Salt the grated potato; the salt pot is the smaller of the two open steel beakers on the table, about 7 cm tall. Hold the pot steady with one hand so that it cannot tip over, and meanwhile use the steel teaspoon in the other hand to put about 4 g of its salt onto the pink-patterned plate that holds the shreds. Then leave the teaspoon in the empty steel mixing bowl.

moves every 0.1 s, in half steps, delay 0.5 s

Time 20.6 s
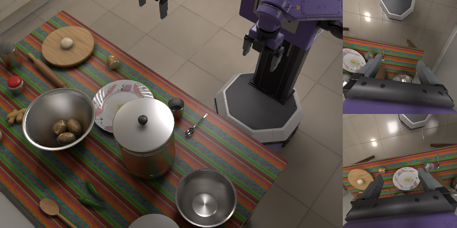C558 R476737513500600500576500435094e493715588 L565735449500600500576500435094e648689458

hold
R502504498498496500500 L498504500502498502500
R503510495496488503500 L492510499507492507500
R506522487491474506500 L480526499516482514500
R511534478485456509500 L467540499526472524500
R514546471480442513500 L455554499535462531500
R517554467477434518500 L449560498541454538500
R518556465475430520500 L445564499543450540500e536552449
R518558465478428524500 L443564499543448540500e539556451
R521558466478428526500 L443566499543448540500
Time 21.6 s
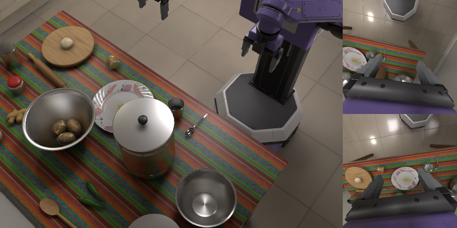C558 R476740511498600496582500443094e492718590 L562738449495600506580508441094e649692455

R521560466479430530500 L443564497543446540500
R521560466479432532500 L445564497541446540500
R521560466482432535500 L447564499541446540500
R521560466482434539500 L449564498541444538500
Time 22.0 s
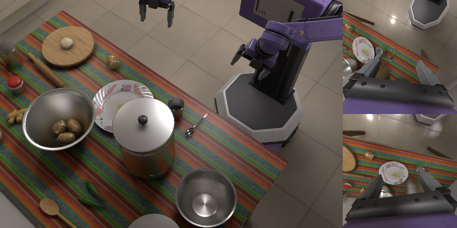C558 R479749505492598480598504481094e490726595 L553748449469592525588538470094e654700447

R522562464485436543500 L449564496541444538481
R522562464485438545500 L452562494540442536500
R521560466485440547500 L455562495540442536460
R521558466486440549500 L459562495538442536460
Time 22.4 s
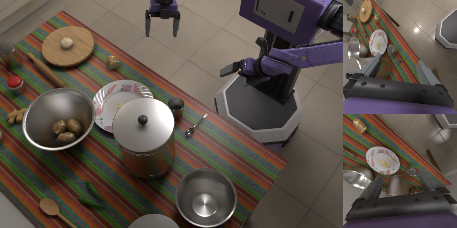C558 R483760499486592463595524522094e489733601 L543760448440573531579560511094e659709440

R521558466486442553500 L461564496538440534478
R521558466489446557500 L465564496538440534500e449572474
R519556467489448559500 L469562495538440532500e440578477
R519554467490450560500 L473562496538440532500e430586483
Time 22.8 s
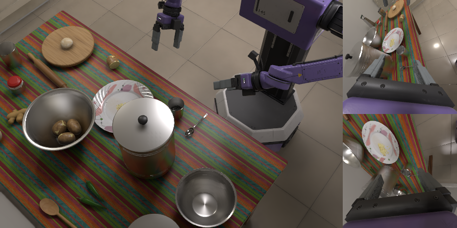C558 R487771492480583448569550553094e490738604 L534772448416550522554567551060e659717436

R519554467490452562500 L475562498538438532500e421590491
R519552468490456564500 L480562499537436530500
R517552469491458566500 L484562499537436530500
R513548469493462568500 L490560500537436528500
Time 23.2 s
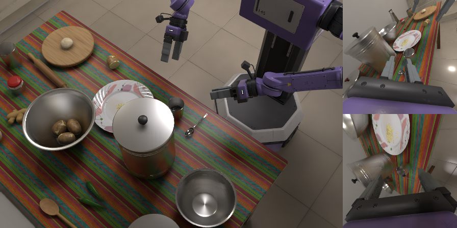C558 R491783486475569433521572566094e490742605 L526784447404527495511557582030e651730431

R513546467493464570500 L494562501537436528500
R513542467494468572500 L498562502534438525500
R513542467494470572500 L501566506530444521500
R511540470494474574500 L504558510523456516500
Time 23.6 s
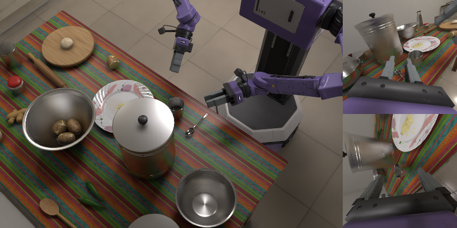C558 R494793480471554421472574561094e488746602 L522795446408514463469535589030e636745431

R509538468494476576500 L504546510516468512500
R509536466494480574500e498542452 L503528508509482507500
R506536463495484570500
R505532467495488558500
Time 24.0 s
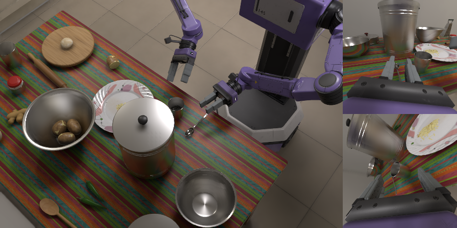C558 R496800475469540414436558550094e487751595 L522805446424512437438512577030e620759437

R504524475497492541500
R504516485498496525500
hold
hold
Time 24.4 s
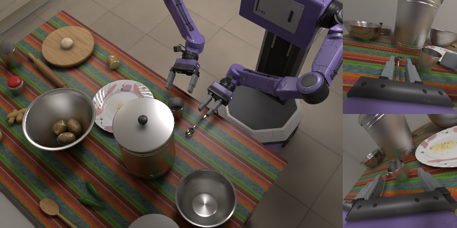C558 R498808468467520408409518537094e486758586 L522813448436514425424500565030e614765442

hold
R497500492 L497508496500500500497
R495500481 L495518495
R490500463 L493532493
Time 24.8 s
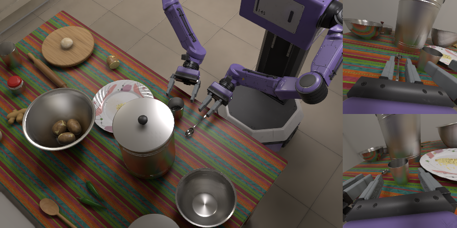C558 R498812464467512406406500533094e487761581 L522813448436514425424500565030e614765442

R486502454 L490540491502500500497
R483504448 L493538493
R484506452 L495530495
R488504462 L498520498
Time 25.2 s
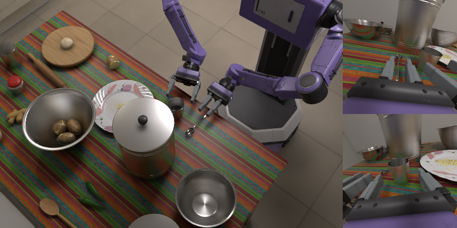C558 R498812464467512406406500533094e487761580 L522814447436514425424500565027e614766442

R490504473500500500497 L500512500
L500506500
R499500494500500500497 L500504502500500500497
R500500500500500500497
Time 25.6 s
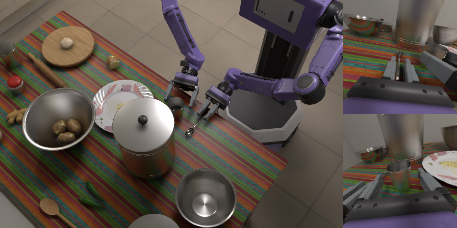C558 R495813454467512406406500533094e487762572 L520821446436514425424500565024e613769444

R500500500500500500497
R500500500500500500497
R500500500500500500497
R500500500500500500497
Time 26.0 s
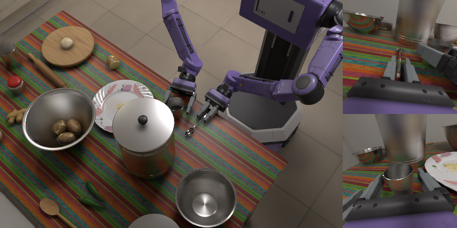C558 R494813451467512406406500533090e488762570 L520822446436514425424500565024e613770445

R498500500500500500497 L500504502502500500497
R498502500500500500497
R498502500500500500497 L498504502502500500497
R500502500500500500497
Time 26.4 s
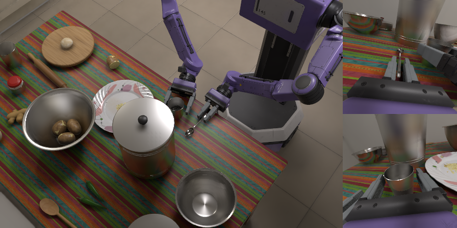C558 R494813451467512406406500533084e488762569 L520822446436513424424500565021e613770445

R500500500500500500497 L498504502502502498497
R500500500500500500497
R498500500500500500497 L497504505502502500497
R498500498500500500497 L498504502502500500497
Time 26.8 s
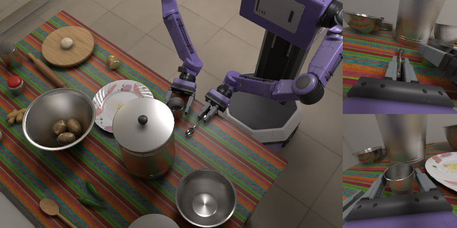C558 R494813451467512406406500533078e488762570 L521822445436513424423500564016e613770445

R500500498500500500497 L498504502502500500497
R500500498500500500497
R500500500500500500497
R500502500500500500497
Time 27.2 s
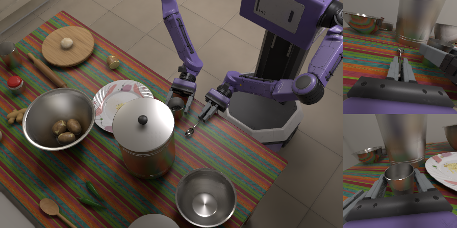C558 R494813451467512406406500533072e488762570 L520822445436514424424500565011e613770445

R500502500500500500497 L500504502500502500497
R498502500500500500497
hold
R498502500502500500497 L500504500
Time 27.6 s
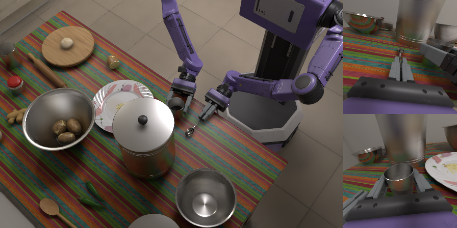C558 R494813451467512406406500533066e488762569 L520822446436514424423500564008e613770445

hold
hold
R500500500500500500500
hold
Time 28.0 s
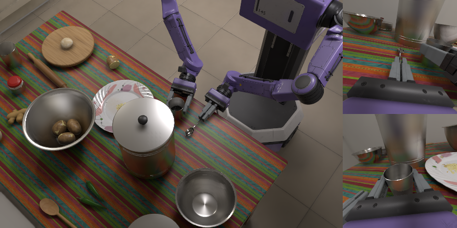C558 R494813451467512406406500533064e488762569 L520822446436513424424500565007e613770445

hold
R500500498500500500494 L498494500503500493500
L496480501506502485500
L490452504512508474500
R500500500 L485428505516514463500
L479408508521518454500
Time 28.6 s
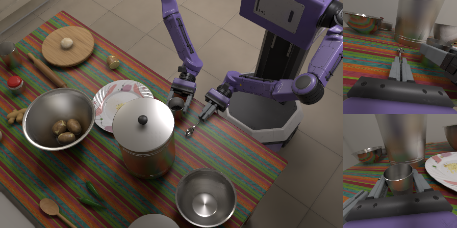C558 R494813451467512406406500533064e488762570 L520822446436513425424500565007e613770445

L475402508522520448500
L472398513524524447500
L468400515524526447500e501436494
Re500500500 L468406515526530449500e492442501
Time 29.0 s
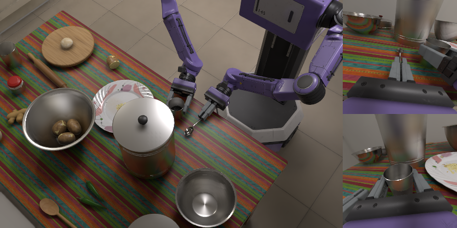C558 R494813451467512406406500533064e488762569 L519817446436524427426505567007e615764441

L468412515526532449500e482442511
L468422517528534451500e473446519
L470432517529534453500
L473448519529536455500
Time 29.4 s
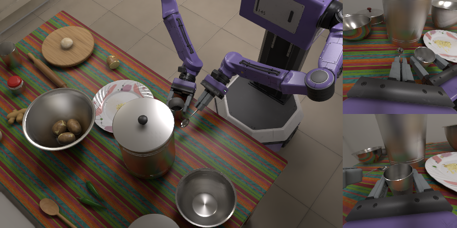C558 R494813451467512406406500533064e488762569 L515800448439553440439517577007e618750438

L477462518530538459500
L483478517530538463500
L488492514529536467500
L494500511522528476500
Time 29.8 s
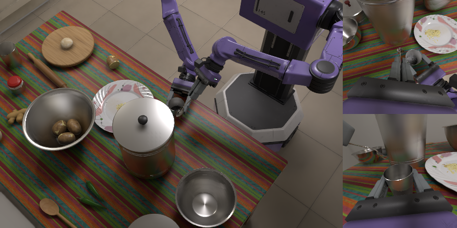C558 R494813451467512406406500533064e488762569 L508783451453581465464518591007e613741441

L497502507515518483500
L500502502507510493500
hold
hold
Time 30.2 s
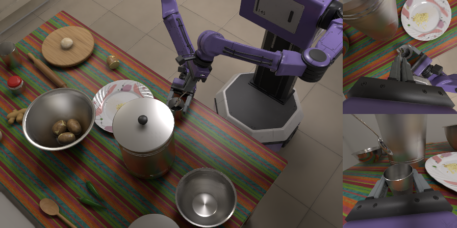C558 R494813451467512406406500533064e488762569 L505778454469595490489506599007e604736448

L500500500
hold
L498502500500498498500
L494516499500498488500
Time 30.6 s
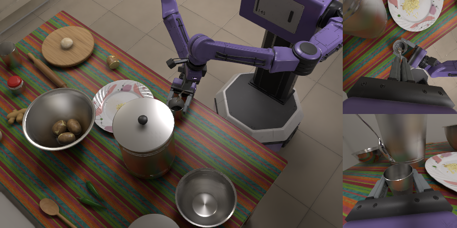C558 R494813451467512406406500533064e488762569 L504778455476597500498500600007e601736451

L488534500500498478500
L484558501499498472500
L486572500498498474500
L492576501499498482500
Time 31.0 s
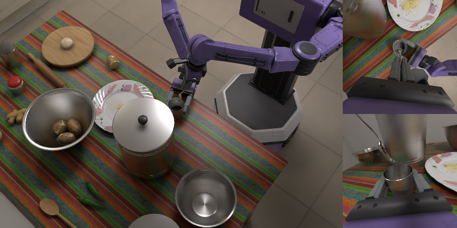C558 R494813451467512406406500533064e488762570 L504778455476597499498500600007e601736452

L498572500
L502560500498500502500
L502546498497500509500
L502530498499500518500
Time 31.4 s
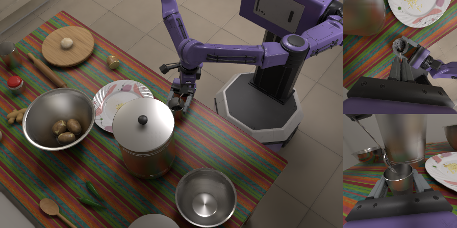C558 R494813451467512406406500533064e488762569 L501789455492600499497501600007e590738464

L502518500498500527500
L502512500499500533500
L502508500500500535500
L502508500500500535500
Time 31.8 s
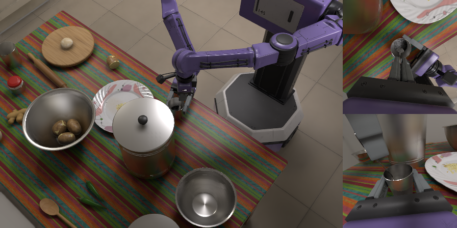C558 R494813451467512406406500533064e488762570 L502799455491600498497501600007e589744465

L504506501500500535500
L510502500498500535500
L516494499500500535500
L520492501498500537500
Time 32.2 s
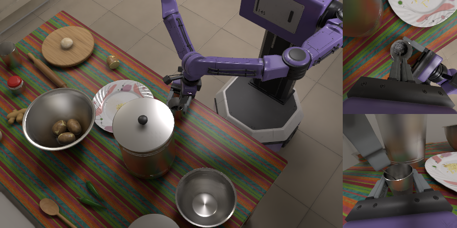C558 R494813451467512406406500533064e488762570 L502801454475597498496501600007e599747451

L523490502498500537500e575546463
L523494502498500539500e576552469
L522496500499500541500e577552475
L522500500499500543500
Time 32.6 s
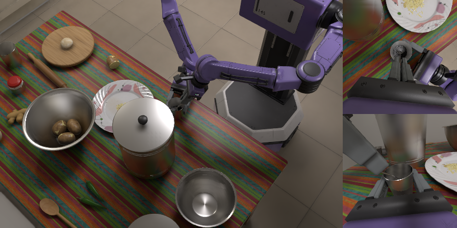C558 R494813451467512406406500533064e488762570 L504801454452588497496502600007e611753442

L523502502499502545500
L523504502499502545500
L522506500497500543500
L520508501497500543500
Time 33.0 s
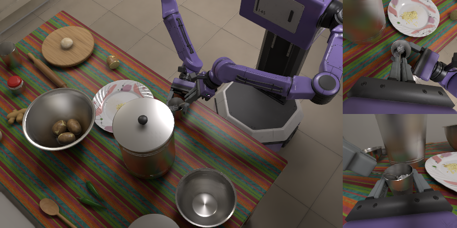C558 R494813451467512406406500533064e488762569 L507800455435576495495502600007e624761436

L518510501497500545500
L514514502498500547500
L512514500498500549500
L506512501498500549500
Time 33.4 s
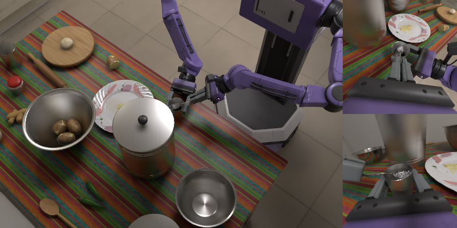C558 R494813451467512406406500533064e488762569 L511801455417555495495501600007e638771434

L504510499499500545500
L502498500499500533500
L502486498499498518500
L500474498499498506500
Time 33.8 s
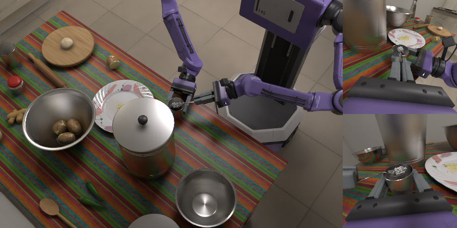C558 R494813451467512406406500533064e488762569 L514802455405529495495502600007e649786440

L500474500
L500480500500500498500
hold
hold
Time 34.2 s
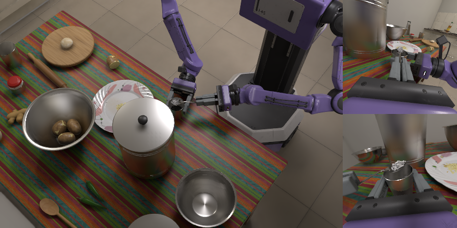C558 R494813451467512406406500533064e488762569 L515802455400508495495501600007e653799451

hold
hold
hold
L491496497
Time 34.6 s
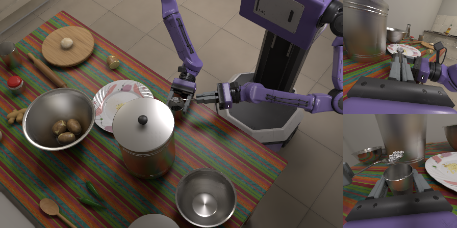C558 R494813451467512406406500533064e488762569 L515799455401509495495502600007e653797449

L481488497
L465476494500498498500
L448466492
L434458493501498494500
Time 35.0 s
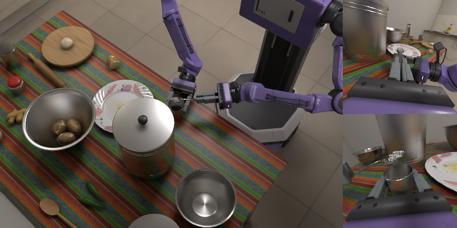C558 R494813451467512406406500533064e488762569 L515799455401509495495501600007e653797449

L426456494501498494500
L423458498500496490500
L419464503500496490500
L418468509500496486500
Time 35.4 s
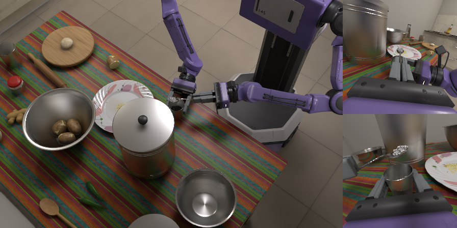C558 R494813451467512406406500533064e488762569 L510795454401509494494502600007e647795447

L417472514501498484500
L416476520501498482500
L417480524503498481500e406440521
L418484530503496479500
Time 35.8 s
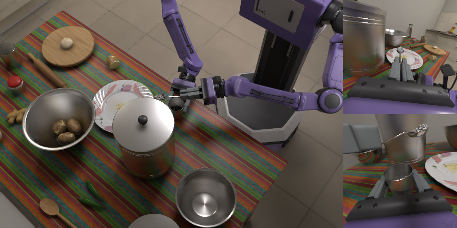C558 R494813451467512406406500533064e488762569 L496788454401514492492501600007e632787444

L420488533502496477500
L428494532502498475500
L440506528502498475500
L459522519502498477500
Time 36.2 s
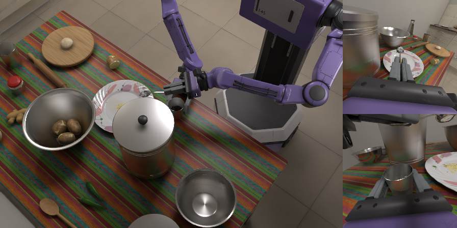C558 R494813451467512406406500533064e488762569 L479783457404526491491501600007e616776445

L474538512503498481500
L487552504507498481500
L492556501511496482500
L496558499521492482500
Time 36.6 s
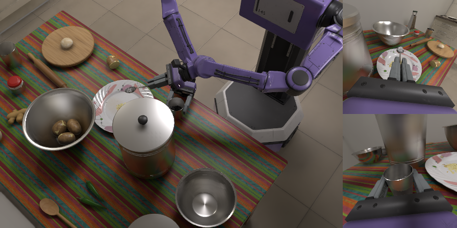C558 R494813451467512406406500533064e488762569 L467783462408538490489502599007e600765453

L496556499532486483500
L495548497542480485500
L495538497549474490500
L497526496554470495500
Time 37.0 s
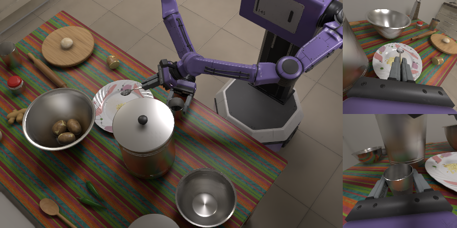C558 R494813451467512406406500533064e488762569 L463792464415551490488498599007e594762460

L497514496557466499500
L500508498559466500500
L500506498559464502500
L502504498558464505500
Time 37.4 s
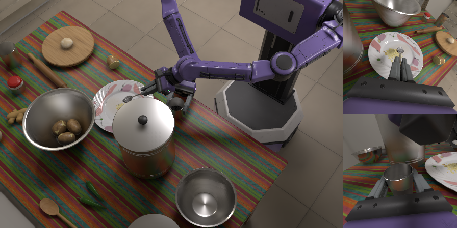C558 R494813451467512406406500533064e488762569 L462800463420560495474474593007e590763466

L502502498556464507500
L502502498556464507500
L502502498558464509500
L502504500558462509500
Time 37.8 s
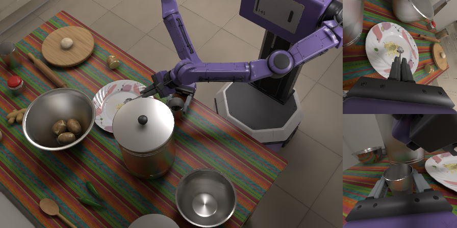C558 R494813451467512406406500533064e488762569 L462802463421561499458447574007e589765469

L504504499556462509500
L502502502554466507500
L502502500548468508500
L502502500537476506500
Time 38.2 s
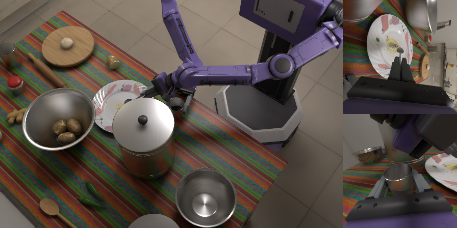C558 R494813451467512406406500533064e488762570 L462802462418557502447422534007e591768468

L502502502525484504500
L500500502512492502500
hold
hold
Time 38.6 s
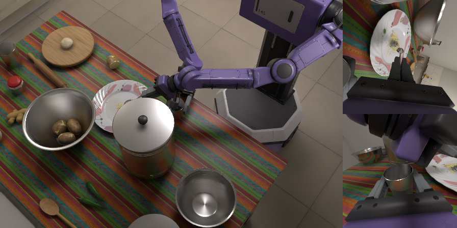C558 R494813451467512406406500533064e488762570 L463803463415553502447415500007e593773468

hold
hold
hold
hold
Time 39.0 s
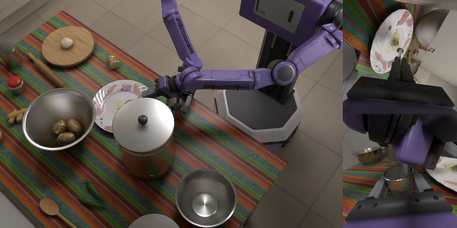C558 R494813451467512406406500533064e488762569 L463803463414551502449415486007e594775468

hold
hold
hold
hold
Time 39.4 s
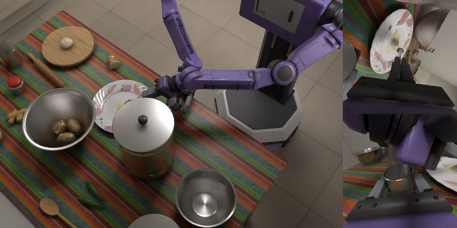C558 R494813451467512406406500533064e488762569 L463803463414551502449415486007e594775468

hold
hold
hold
hold
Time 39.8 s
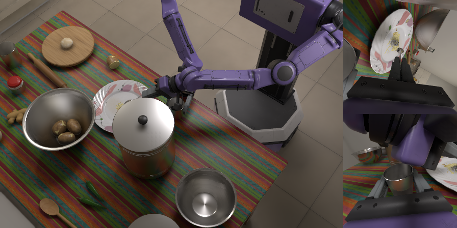C558 R494813451467512406406500533064e488762569 L463803463414551502449415486007e594775468

hold
hold
hold
hold
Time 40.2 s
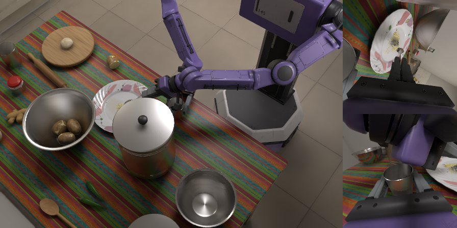C558 R494813451467512406406500533064e488762569 L463803463414551502449415486007e594775468

hold
hold
hold
hold
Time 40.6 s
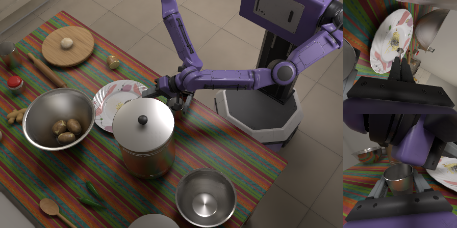C558 R494813451467512406406500533064e488762569 L463803463414551502449415486007e594775468

hold
hold
hold
hold
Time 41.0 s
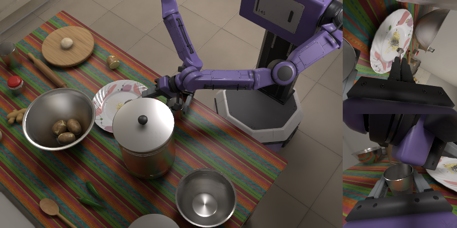C558 R494813451467512406406500533064e488762569 L463803463414551502449415486007e594775468

hold
hold
hold
hold
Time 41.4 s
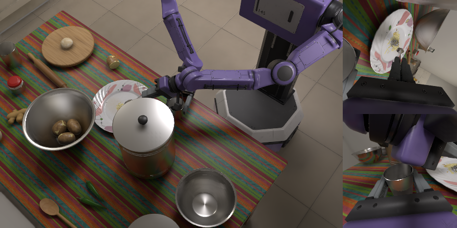C558 R494813451467512406406500533064e488762569 L463803463414551502449415486007e594775468

hold
hold
hold
hold
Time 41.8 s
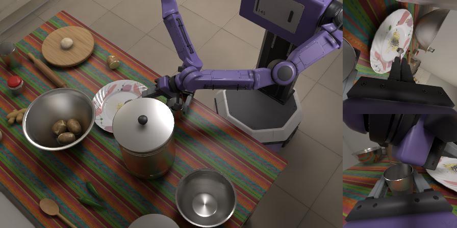C558 R494813451467512406406500533064e488762569 L463803463414551502449415486007e594775468

hold
hold
R500500500500500500530 L510486500498500500500
L521470503493502497500
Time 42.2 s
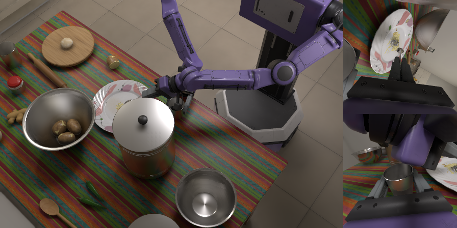C558 R494813451467512406406500533064e488762569 L463803463414551502449415486007e594775468

L539442506485504494500
L556420507477504494500
R503500508 L572406504472504492500
R507498515 L581402497470506489500
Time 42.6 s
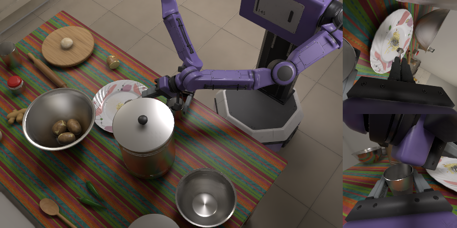C558 R494813451467512406406500533066e488762569 L463803463414551501449415487007e594775467

R511496533 L585406484467508487500
R515492544 L589410473465508485500
R516486558 L592420458465508485500
R514478563 L595428448465508483500
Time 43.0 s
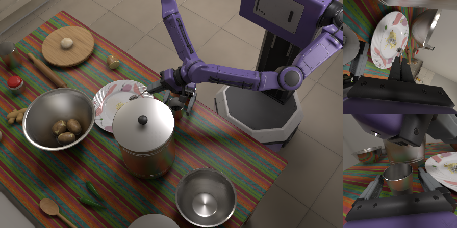C558 R494813451467512406406500533094e488762570 L474788464416554496446416500007e601774457

R505464566 L594438432467510481500
R496450563 L593448422465510482500
R488440561 L591460410466512479500
R485438555 L588472405466512479500
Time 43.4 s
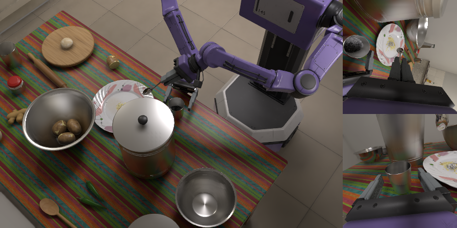C558 R497812460467512406406500533094e487761576 L490773458420559487440423520007e610763444

R487450543 L582484395468512479500
R490466528 L577496390468510479500
R494482513 L570506385468510479500
L566516384470510479500
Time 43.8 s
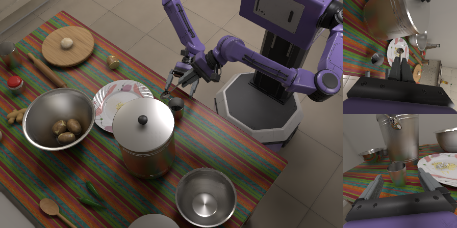C558 R496804470467512406406500533094e486756589 L504765446425563480434434537007e623753435

L558526383470512479500
L552534382472512478500
L541544382472512478500
L535550383474512478500
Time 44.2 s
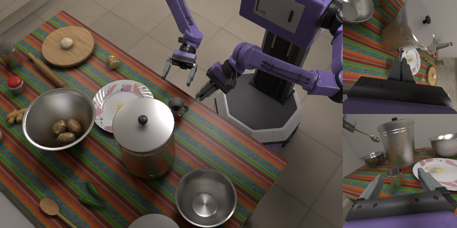C558 R495797476467512406406500533094e488753599 L518763427432568472430452553007e636747431

L526560386474510478500
L518566390476510478500
L509574393478510479500
L501578396481510481500
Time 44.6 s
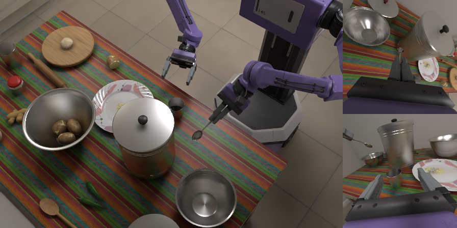C558 R494797476467512406406500533094e488753599 L529770403440571463430475566007e644746429

L492584402486506486500
L485586411
L484588430
L486582450498500500500
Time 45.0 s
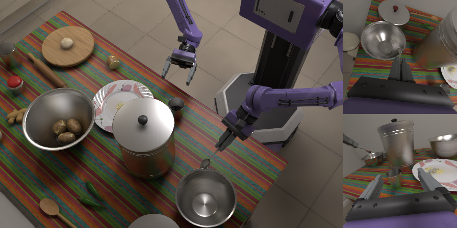C558 R494797476467512406406500533094e488753599 L531780386446573457432492573007e642748430

L492568473
L494554489
L498536498
L498522502
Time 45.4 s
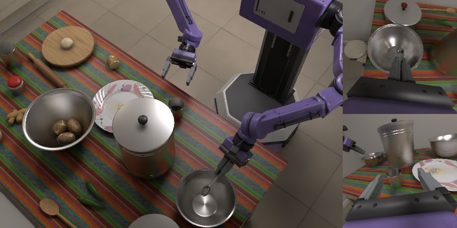C558 R494797476467512406406500533094e488753599 L530796369450574455434501575007e633754432

hold
hold
hold
L498500500500500500513
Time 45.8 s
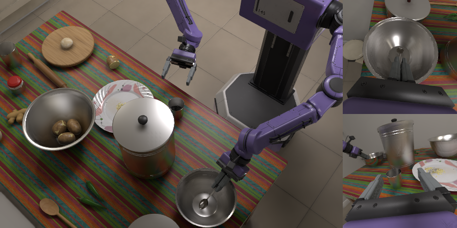C558 R494797476467512406406500533094e488753599 L529806365450573454434502575007e628759434

hold
hold
hold
L502498500
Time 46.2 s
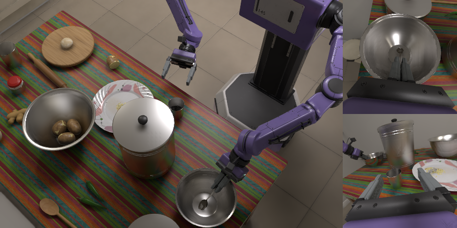C558 R494797476467512406406500533094e488753599 L529808366450573454434502575007e628759434

L505494503e506506497
L507490507
L514480514
L521466519500500500509
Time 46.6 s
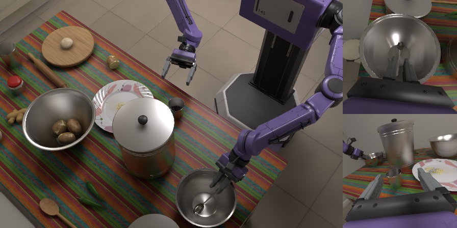C558 R494797476467512406406500533094e488753599 L528808366450573454434502575020e628759434

L529448526
L531436529500500500521
L532426533
L532418535500500500515
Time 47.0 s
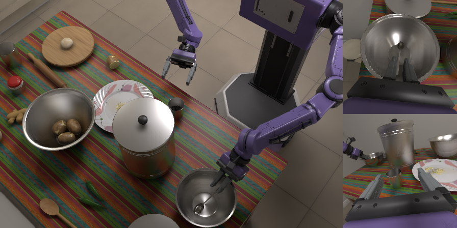C558 R494797476467512406406500533094e488753599 L530806367450573454434502575020e630760433

L530418534
L530422532
L522440523
L515458516
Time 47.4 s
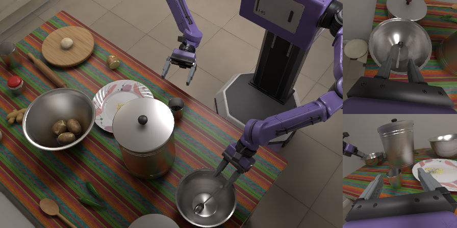C558 R494797476467512406406500533094e488753599 L535796372449573454434502575043e640755430

L507478507
hold
hold
hold
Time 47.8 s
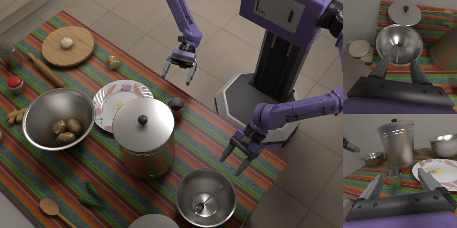C558 R494797476467512406406500533094e488753599 L540782377449573453434502575058e647748429

hold
hold
hold
hold
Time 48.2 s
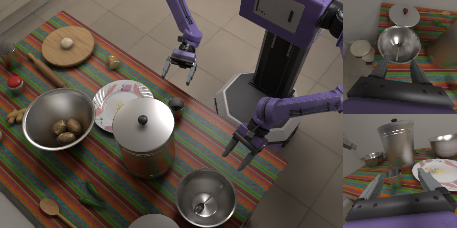C558 R494797476467512406406500533094e488753599 L541779378450573454434502575058e648747429

hold
hold
hold
hold
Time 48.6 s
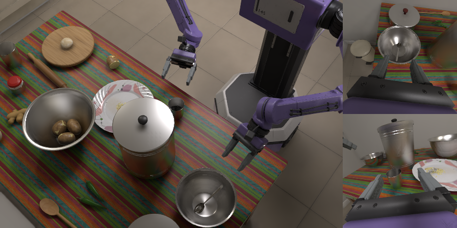C558 R494797476467512406406500533094e488753599 L541779378450573454434502575058e648747429

hold
hold
hold
hold
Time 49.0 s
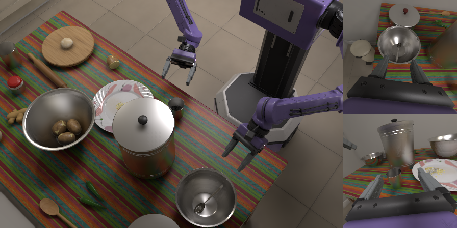C558 R494797476467512406406500533094e488753599 L541779378450573454434502575058e648747429

hold
hold
hold
hold
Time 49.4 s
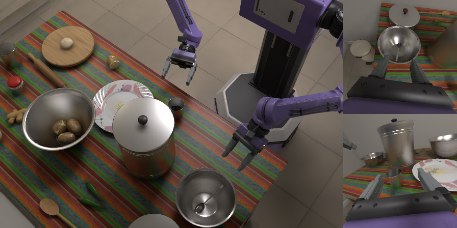C558 R494797476467512406406500533094e488753599 L541779378450573454434502575058e648747429

hold
hold
hold
hold
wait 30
done
